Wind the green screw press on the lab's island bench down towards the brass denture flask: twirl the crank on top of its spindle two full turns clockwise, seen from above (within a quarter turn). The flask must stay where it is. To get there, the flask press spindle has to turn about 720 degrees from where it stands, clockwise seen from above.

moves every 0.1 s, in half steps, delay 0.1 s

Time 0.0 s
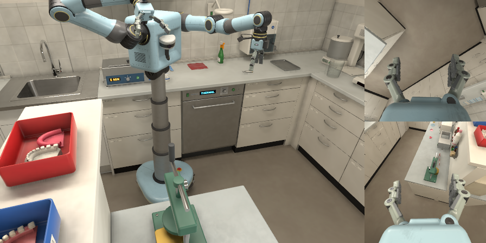C533 R474552496537552423413492452104e375533532 L595607551500600500551500586104e547567614

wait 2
R503500494502500500500
R508504485508500503500
R515508473514502504500
R522512462518502504500
R526516450520504504500 L500498502
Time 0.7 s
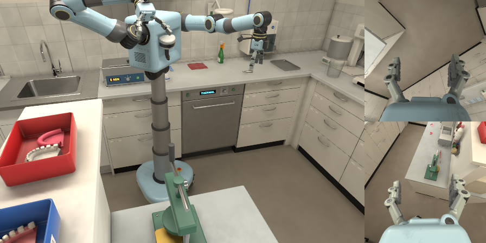C533 R477553491535559428413494452104e378530531 L595607551500600500552500586104e547566614

R529522439522504504500
R532526427524506505500
R533532415526506505500
R533538405524508503500
R531544397522510502500
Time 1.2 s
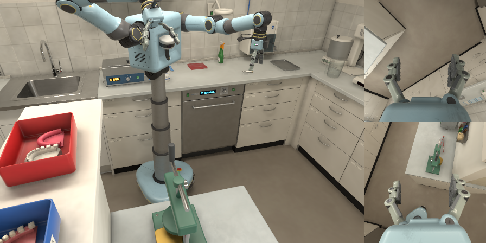C533 R485561472530575440410500456104e391523525 L595607551500600500552500586104e547567614

R526548390518512502500
R523550386514514502500
R517552385510514501500
R511552384506514501500
R504550388502512500500
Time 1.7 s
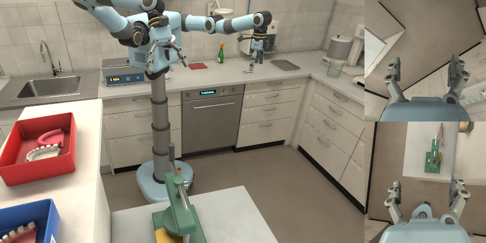C533 R490574443522582448406504466104e411521516 L595607551500600500551500586104e547567614

R501546396498512502500
R498542405494510501500
R495536417492508501500
R494530429492506501500
R494522443494506503500
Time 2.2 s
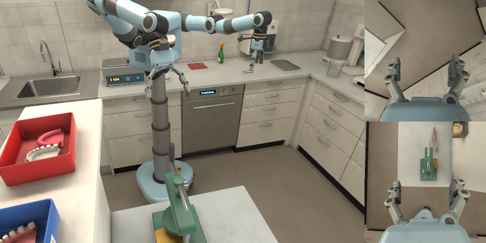C533 R490584420517581444404502473104e426525509 L595607551500600500551500586104e547567614

R494514459494504503500
R497508475
R497502490
hold
hold
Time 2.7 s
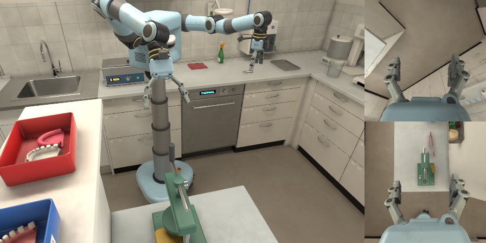C533 R489587414515580442403500474104e430527507 L595607551500600500552500586104e547567614

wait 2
R500500500
L500500502
R500510502e500510500 L500510502e500510500
R500524502e500526500 L500526502e500526500
R500542502e500542500 L500544500e500546500
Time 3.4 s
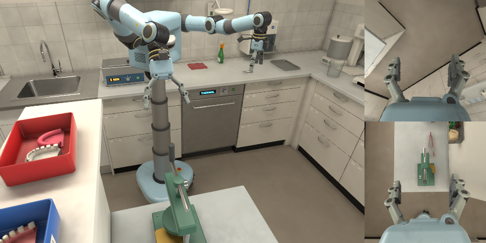C533 R489589414515580442403500475104e430530507 L595609552500600500552500586104e547569614

R500554500e500548498 L500554500e500562498
R500554500e498548498 L498552500e500562498
R500550502e500546498 L498548502e500558498
R498542502e500544500 L498542502e500548500
R498540502e500544500 L500540502e500544500
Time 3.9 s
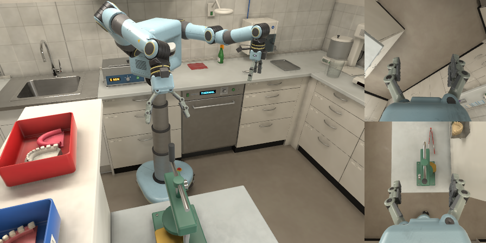C533 R490602414515580442403500474104e430541507 L595622551500600500552500586104e548584613

R500536502e500542502 L500538502e500540500
R500530502e500540502 L500530502e500532500
L500514502
hold
hold
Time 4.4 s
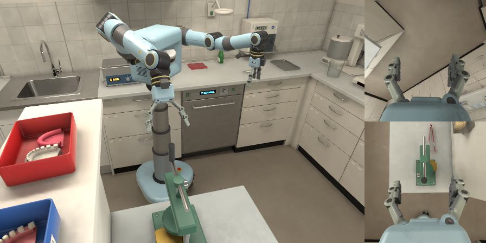C533 R490608414515580442403500475104e430549507 L595628551500600500552500586104e548590613

hold
hold
hold
R500504502 L500504500
R500514502e500516500 L500514502e500516500
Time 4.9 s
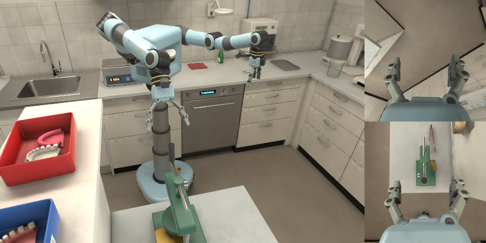C533 R490608414515580442403500475104e430549507 L595629551500600500552500586104e548590613

R500532502e500534500 L500532502e500538500
R500548500e500548500 L498550502e500558498
R500556500e498550498 L500558500e500568498
R500554500e498548498 L500556500e500564498
R498546502e498546498 L500546502e500554498
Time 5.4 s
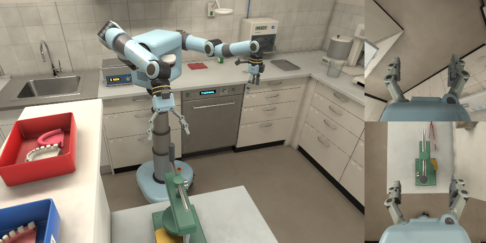C533 R490620414515580442403500474104e430559507 L595640551500600500552500586104e548603613

R498540502e500544500 L498542502e500548498
R498542502e500544500 L498546500e502548498
R500542500e500544500 L500548500e502546498
R500536500e500542500 L502544500500500502500e502540500
R500524502e500534502 L500530502e504528500
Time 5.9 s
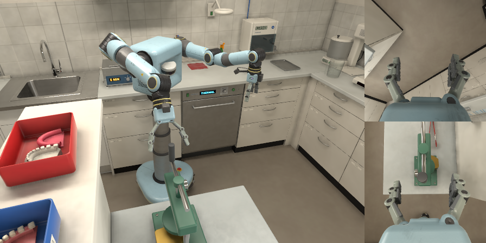C533 R490630414515580442403500475104e430570507 L595652551500600500552500586104e548615613

hold
hold
L500496502
hold
hold
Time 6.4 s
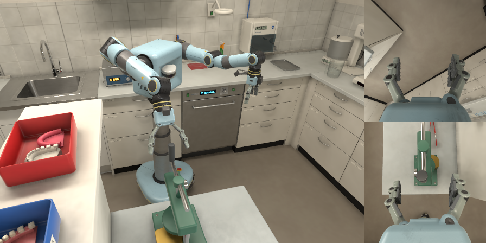C533 R490631414515580442403500475104e430572507 L595653551499600500552501586104e549617613

R502488496496508500460
R507478493490514497460
R509472493488514497460
R509480495492512499460
R504488496496508500460
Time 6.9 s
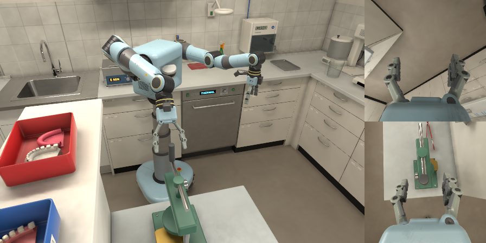C533 R491627413511576436401500483065e433570508 L595653551499600500552501586104e549617613

R502496500498504500465
hold
R498498502500500500465
hold
hold
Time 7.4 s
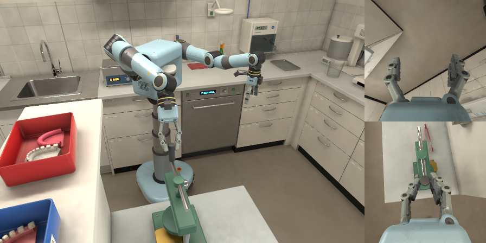C533 R491627413510576435401500485022e434570508 L595653551499600500552501586104e549617613

hold
hold
hold
R502498500500498500500
R516500502500496500500
R536500504498492500500
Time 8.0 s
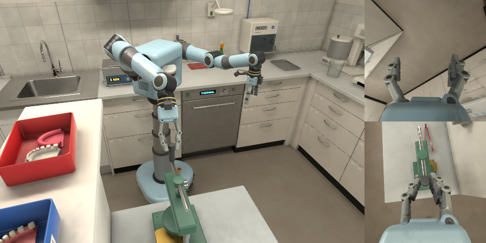C533 R491627413510576436401500485022e434570508 L595653551499600500552501586104e549617613

R564500501492486499500
R583500493484480496500
R587500477473480493500
R576500468465480490500
R556500464463482488500 L496500496
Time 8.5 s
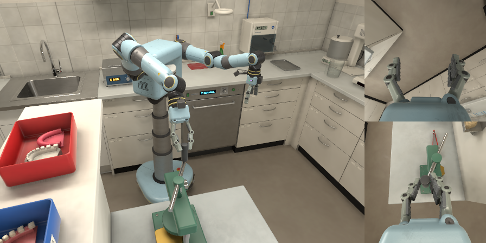C533 R507627412517567428403499476022e445570509 L595653552499600500551501586104e549617613

R545500461463484488500
R537500460465486488500 L498500496
R533500459467486490500
R525500454469488489500 L500500498
R522500450469490487500
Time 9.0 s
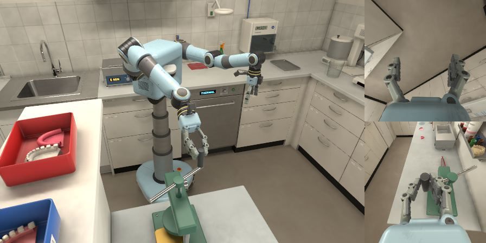C533 R517627404531541414406499466022e449575506 L595653552499600500552501586104e549616613

R522498444469490489500
R521498436469490491500
R516498423473490491500
R509496420477492489500
R505496440487492494500
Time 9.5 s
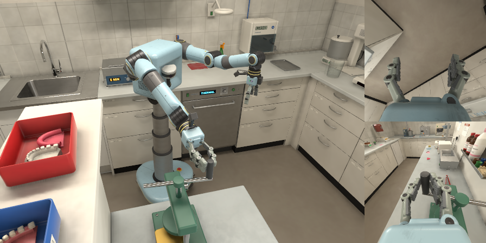C533 R522627389540515410409501459023e459591501 L595653551499600500552501586104e549617612

R502496466494496501519 L500500500
R509496491 L502500502
hold
R500498502 L500500502
R492496503
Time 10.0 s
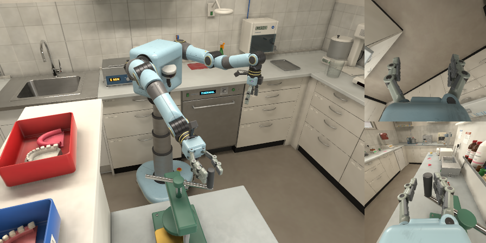C533 R524627383543511410410500457042e462596500 L596654551499600500551501586104e549617613

R484496520
R479496542
R476490558
R476490556
R484494536500498500500
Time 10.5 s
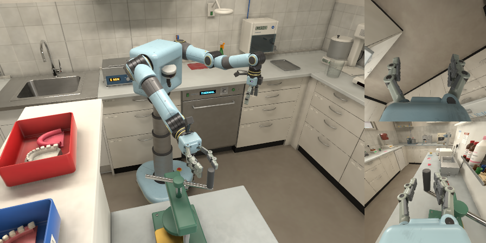C533 R519626391542510410410500457042e451585501 L595654551499600500552501586104e549617613

hold
R500500502
hold
hold
R465502490514508504460
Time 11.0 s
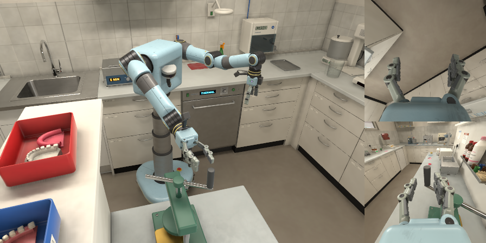C533 R518625394543510410410500457042e449584501 L595654551499600500552501586104e549617613

R434506477525514507460
R420504473529514507460
R428504478527512509500
R439502483523512509500
R447502484521512506500
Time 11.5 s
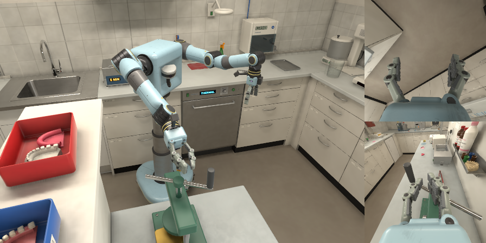C533 R502627389533531411406502466000e439583501 L595653551499600500552501586104e549617613

R449504484519510506500
R445504484519510506500
R441504484521512508500
R439504483523512509500
R434508481527514509500
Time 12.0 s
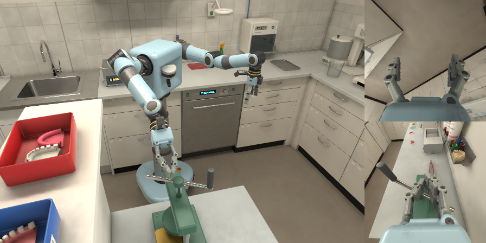C533 R489628384522548415403502476000e437584500 L595653551499600500552501586104e549617613

R432518480529514509500
R445546484523510507500
R465570492513506506500
R485560508506504503500
R499530526
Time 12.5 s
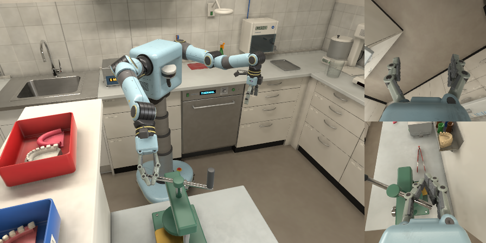C533 R476639381512564424401500484000e440590498 L595654551499600500552501586104e549617613

R507504549502498500500
R509498565502496500500
R514500572500494500500
R525502569500492500500
R539502567502488500500
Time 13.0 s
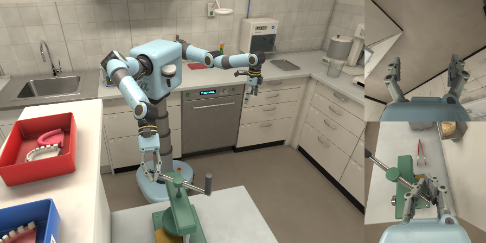C533 R478640393514564424402500482000e426583501 L595653551499600500552501586104e549617613

R552504562502488500500
R563504553502488500500
R572504542502488500500
R575502528502488500500
R575502516502490500500
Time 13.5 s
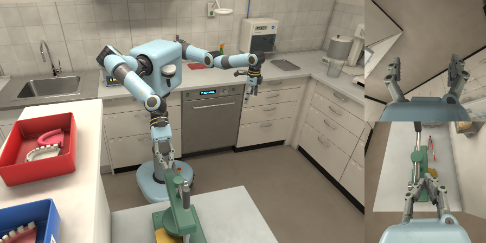C533 R492640405521564426404500473000e430578503 L595653551499600500552501586104e549617613

R572502500500492500500
R574502486500492500500 L500500500
R574502470
R566494463500496500522
R538460480498498500500
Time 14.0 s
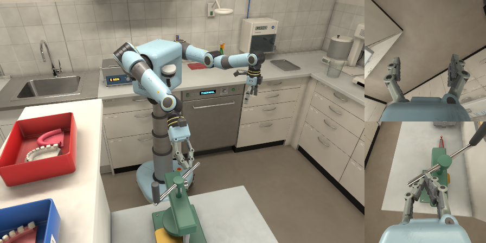C533 R509640403525565428405500467000e451580504 L595653551500600500551501586104e549617613

R504424500494498497528
R464422502485502494500 L498496504
R439450491477506493513
R434482477475506493500
R437494469473506493507 L500502496
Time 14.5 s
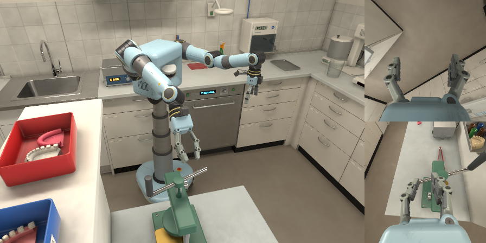C533 R504627401525555421405499469034e440575505 L595653552499600499552501586104e549617613

R435498469471508493500
R429494470469508491509
R421492467467508490500
R416494463465508490510
R414496460463510490500
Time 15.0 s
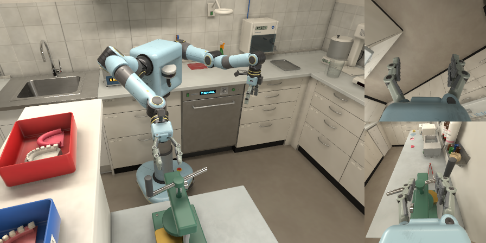C533 R487626392523531408403499475051e421585501 L595653551499600500552501586104e549617613

R418496463463510490500
R444494478475506493500
hold
R496494500
R500498500500502502500
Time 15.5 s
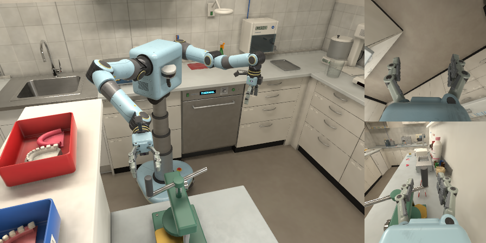C533 R473625386520511403402501480057e413593499 L595653551499600500552501586104e549617613

hold
hold
R503502470
R510504443
R517506433
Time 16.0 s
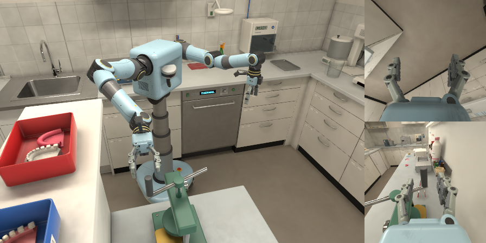C533 R473625382519511402402500481057e422591498 L594653551499600500552501586104e548617613

R516506443500500500491
R509502459
R505498474
R503498488
hold
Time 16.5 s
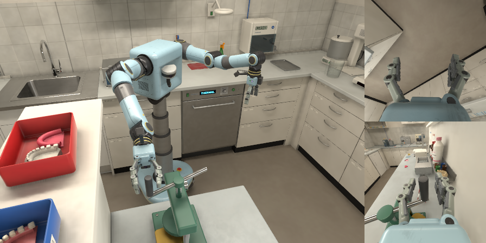C533 R477627371520511403402500480048e436595496 L595653551499600500552501586104e549617613

hold
R498498502500500500464
hold
hold
hold
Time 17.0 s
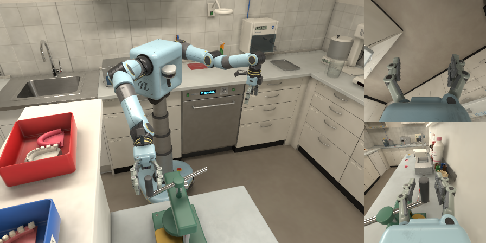C533 R477627371520511403402500480048e436595496 L595653551499600500552501586104e549617613

hold
hold
hold
hold
hold
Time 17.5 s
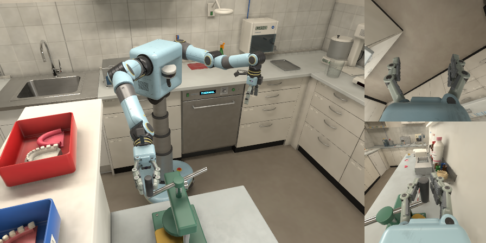C533 R477627371520511403402500480016e437595496 L595653551499600500551501586104e549617613

hold
hold
R488498515500504500495
R481498530500506500500
R474500550500510498500
R477500562500510498500
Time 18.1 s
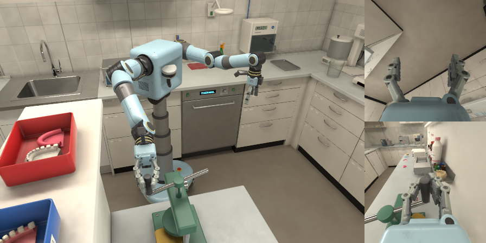C533 R475627374516511402401499484015e430592497 L595654551499600500552501586104e549617613

R486500569502510498500
R498500570506508499500
R512502574516502500500
R524502577526500501510
R535500580534498500510
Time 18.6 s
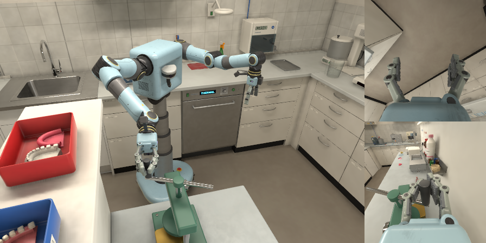C533 R475627390508518402400499491008e418588500 L595654551499600500552501586104e549617613

R545498581536496502500
R558496575536494502500
R571496564534490504504
R581496553528488503500
R586494540518484502500
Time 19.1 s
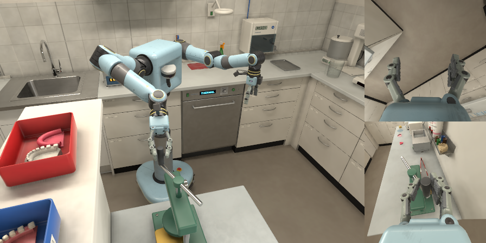C533 R487628408511546412401500487029e423575506 L595653551499600500552501586104e549617613

R586494524506484501500
R582492507494482497500
R578494488483482494500
R576496470475482491471
R570500453469482491500
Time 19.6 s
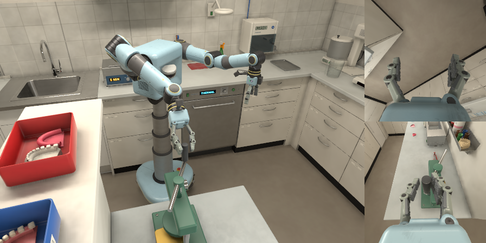C533 R507627410524544413404500474029e440572507 L595653551499600500551501586104e549617613

R565500441465482488500
R554502427467484486500
R543502416469484487500
R528502409477486489500
R514502409483490490500
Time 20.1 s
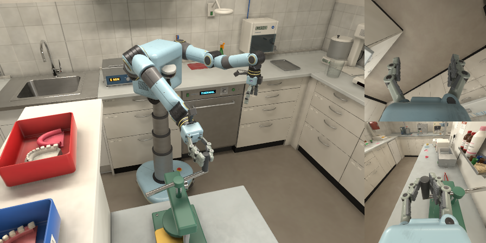C533 R522626394539517409408499460019e457586502 L595653552500600499551501586104e549617613

R503504432491494493500
R496504463496498496523
R493504487
hold
hold
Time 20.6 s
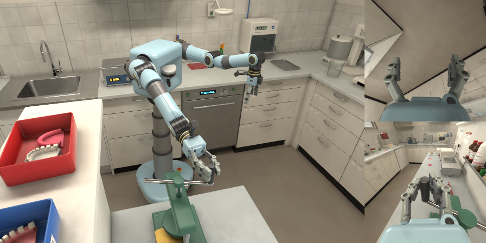C533 R524627383543511410410500457031e462596500 L595653551499600500552501586104e549617613

hold
hold
R498496504
R490496521
R479492542
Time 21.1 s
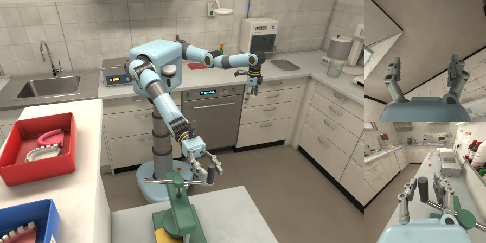C533 R523627383543510410410500457042e460594500 L595653551499600500552501586104e549617613

R472490557
R472490555
R484496534
R494500513
hold
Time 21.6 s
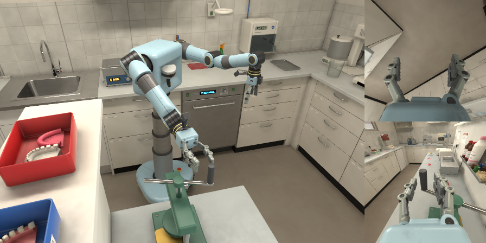C533 R518625394543510410410500457042e449584501 L595653551499600500552501586104e549617613

hold
hold
hold
R500498502
R498496502
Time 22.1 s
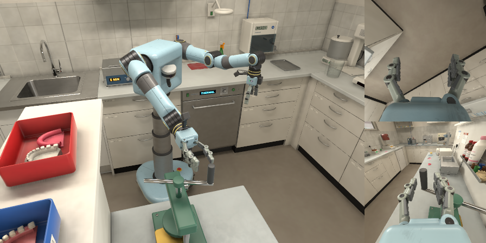C533 R518626394543510410410500457042e449584501 L595653551499600500552501586104e549617613

hold
hold
hold
hold
R462502482513508506460
R427506466525514509500
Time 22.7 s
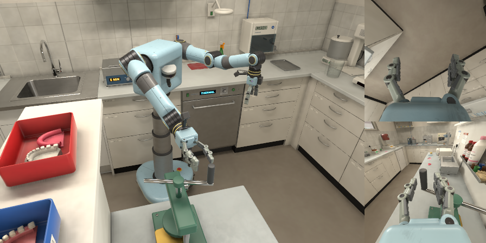C533 R516626393541514410409500459038e448584501 L595654551499600500552501586104e549617613

R414504460529516507500
R423506467527514507500
R439504473521512506500
R448504476519512506500
R452504479517512506500
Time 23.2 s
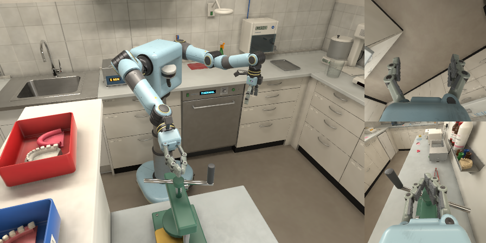C533 R497627384529535411405502470000e441585500 L595653551499600500552501586104e549617613

R452502479517510506500
R450502478517510506500
R446504478517512508500
R442508476519512508500
R441516473521512506500
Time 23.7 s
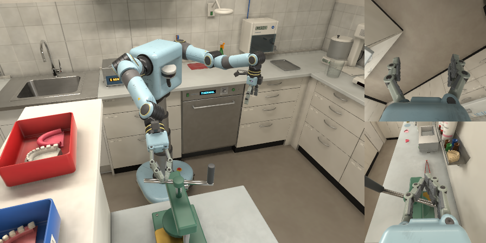C533 R484629378518550415402501480000e442588499 L595653551499600500552501586104e549617613

R452546479518510504500
R467572488512508503500
R481562504506504503500
R494528521
R497502542502500500500
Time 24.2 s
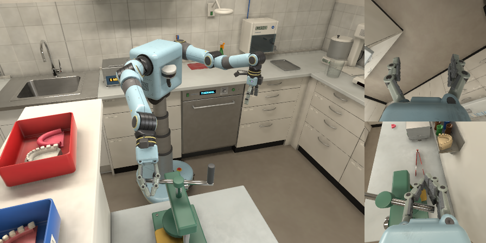C533 R477641376512559420401500485000e443594497 L595654551499600500552501586104e549617613

R496498554502498500500
R499500564502496500500
R504504571500494500500
R514504572500492500500
R524504571500492500500
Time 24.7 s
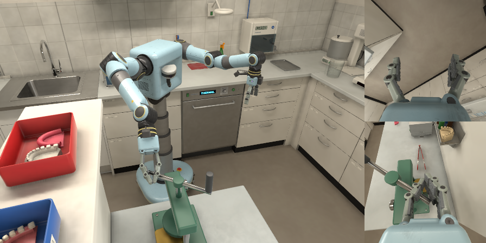C533 R477640391515558420402500481000e425585500 L595653551499600500552501586104e549617613

R539502567502490500500
R553504564502488500500
R565504553502488500500
R574504542502488500500
R576504526502488500500
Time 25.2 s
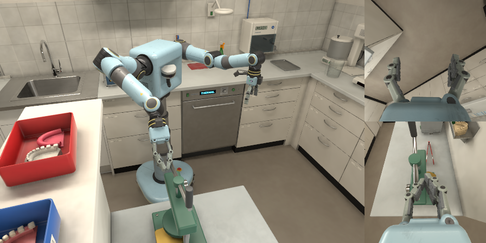C533 R490640404522558422404500473000e425580503 L595653551499600500552501586104e549617613

R575504516502490500500
R572504500502492500500
R574502488500492500500 L500500500
R574502472
R566496465500496500521
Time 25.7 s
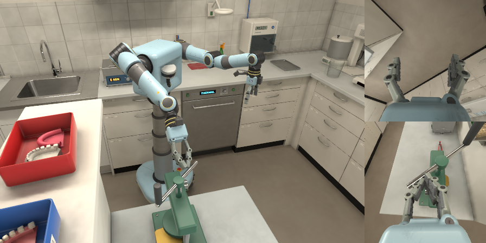C533 R507640403526559424405500468000e444578504 L595653551500600500552501586104e548617613

R540464480
R508432503496498500527
R469426505488502497500
R442448494482504496513 L495496506
R434476479479506494500 L498498502
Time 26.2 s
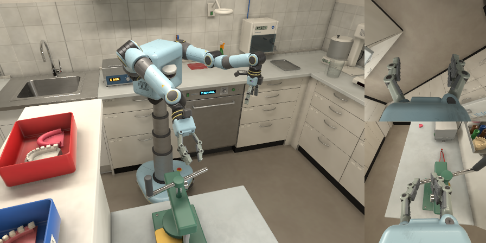C533 R507628401527553420405499468033e443575505 L595653552499600500552501586104e549617613

R435492471477508493508
R433496467473508493500
R425492466471508493510
R417492465469508491500
R414494462467510490511
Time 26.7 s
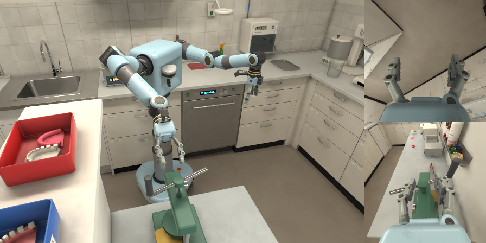C533 R489626393524532408403499475049e425582502 L595653551499600500552501586104e549617613

R412496460465510490500
R418494463467510492500
R446494478478506496500
R477494491
hold
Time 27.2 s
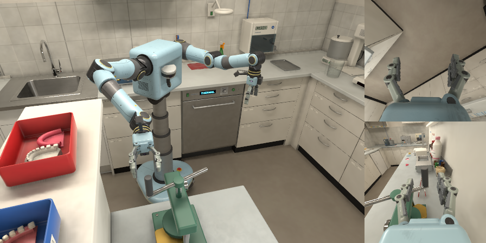C533 R473625386520511403402500480058e414593499 L595653551499600500552501586104e549617613

hold
R500500502
R502502486 L498498500
R505504456
R511504439
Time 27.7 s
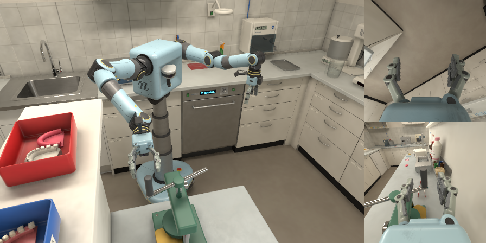C533 R473625382520510402402500480058e419592499 L595653551499600500552501586104e549617613

R515506439
R511504455500502500490
R505500468 L498498502
R504498482
R501498492500500500500
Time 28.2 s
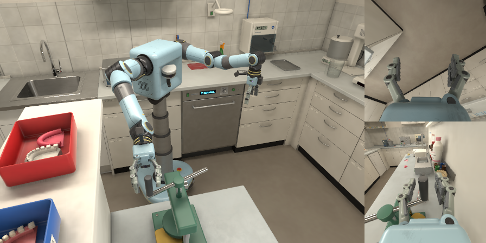C533 R476627371519511402402500481048e435595496 L595653551499600500552501586104e549617613

hold
hold
R500498502500500500464
hold
hold
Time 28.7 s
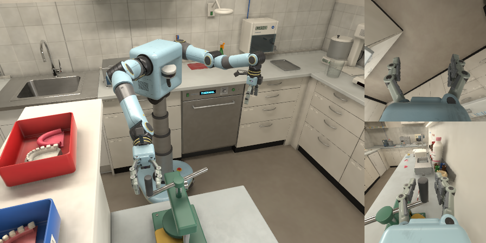C533 R476627371519511402402500481038e436595496 L595653551499600500552501586104e549617613

hold
hold
hold
R494500501
R494500501500500500495
R489500509500502500500 L498498502
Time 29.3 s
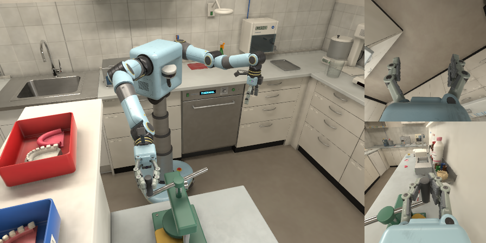C533 R477627371519511402402500480016e436595496 L595654551499600500552501586104e549617613

R482500520500504500500
R476500538500508498500
R476500554500510498500
R481500566502510498500
R490500569504508498500
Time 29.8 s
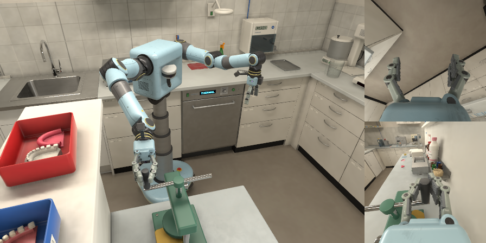C533 R473627380512511401401499488014e425590498 L595653551499600500552501586104e549617613

R502502571510504499500 L498498502
R512502570518502498500
R522502571526502499509
R532500574532500502500 L498498502
R544498575534496502500
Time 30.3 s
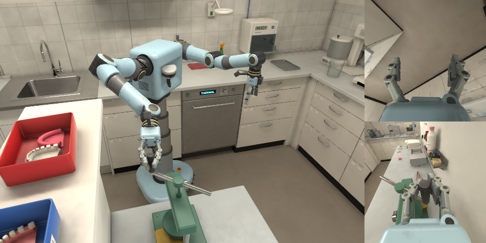C533 R477628397508527404400500492023e416586502 L595653551499600500552501586104e549617613

R555496568536492502500
R568498560532490503505
R577496551526488503500 L504500502
R564496537518490502500
hold
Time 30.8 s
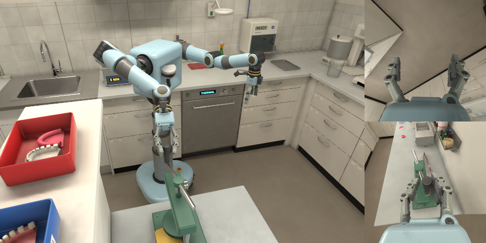C533 R492627411513550414401499485030e425573507 L595653551499600500551501586104e549617613

hold
hold
R498498500
hold
hold
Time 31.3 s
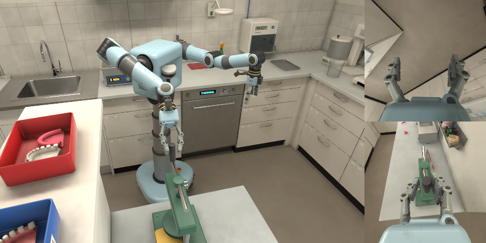C533 R493627411514551415401500484030e426573507 L595653551499600500551501586104e549617613

R496484518504500500540
R494468536510500501540
R490442553520500502540
R489424561530500505540 L500498504
R489412563536500506540
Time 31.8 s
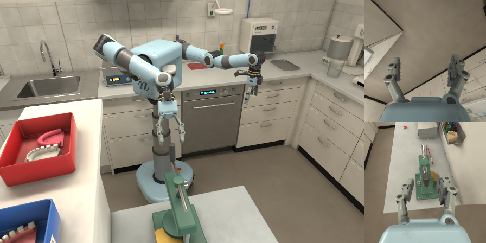C533 R491618420513561422401500484069e422567512 L595653551499600500552501586104e549617613

R491410559538500506535
R494422552534498506500
R496436540526498505500
R497464524
R499484508506500501500
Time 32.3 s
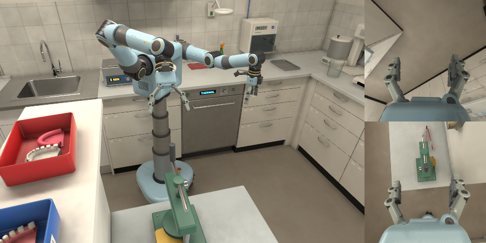C533 R490601431510578439401500484104e425557520 L595653551499600500552501586104e549617613

hold
hold
hold
hold
hold
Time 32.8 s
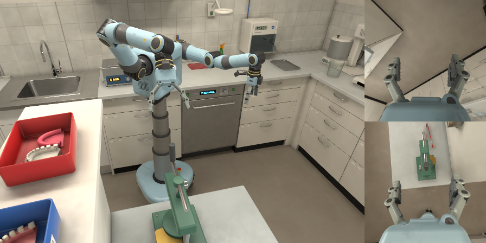C533 R490600431510579439401500484104e425557520 L595653551499600500552501586104e549617613

hold
hold
hold
hold
hold
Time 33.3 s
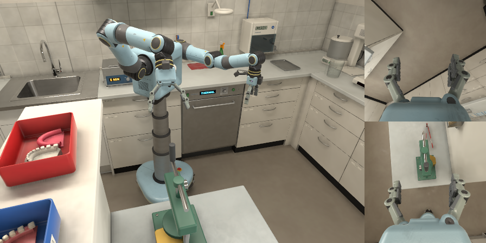C533 R490600431510579439401500484104e425557520 L595653551499600500552501586104e549617613

done
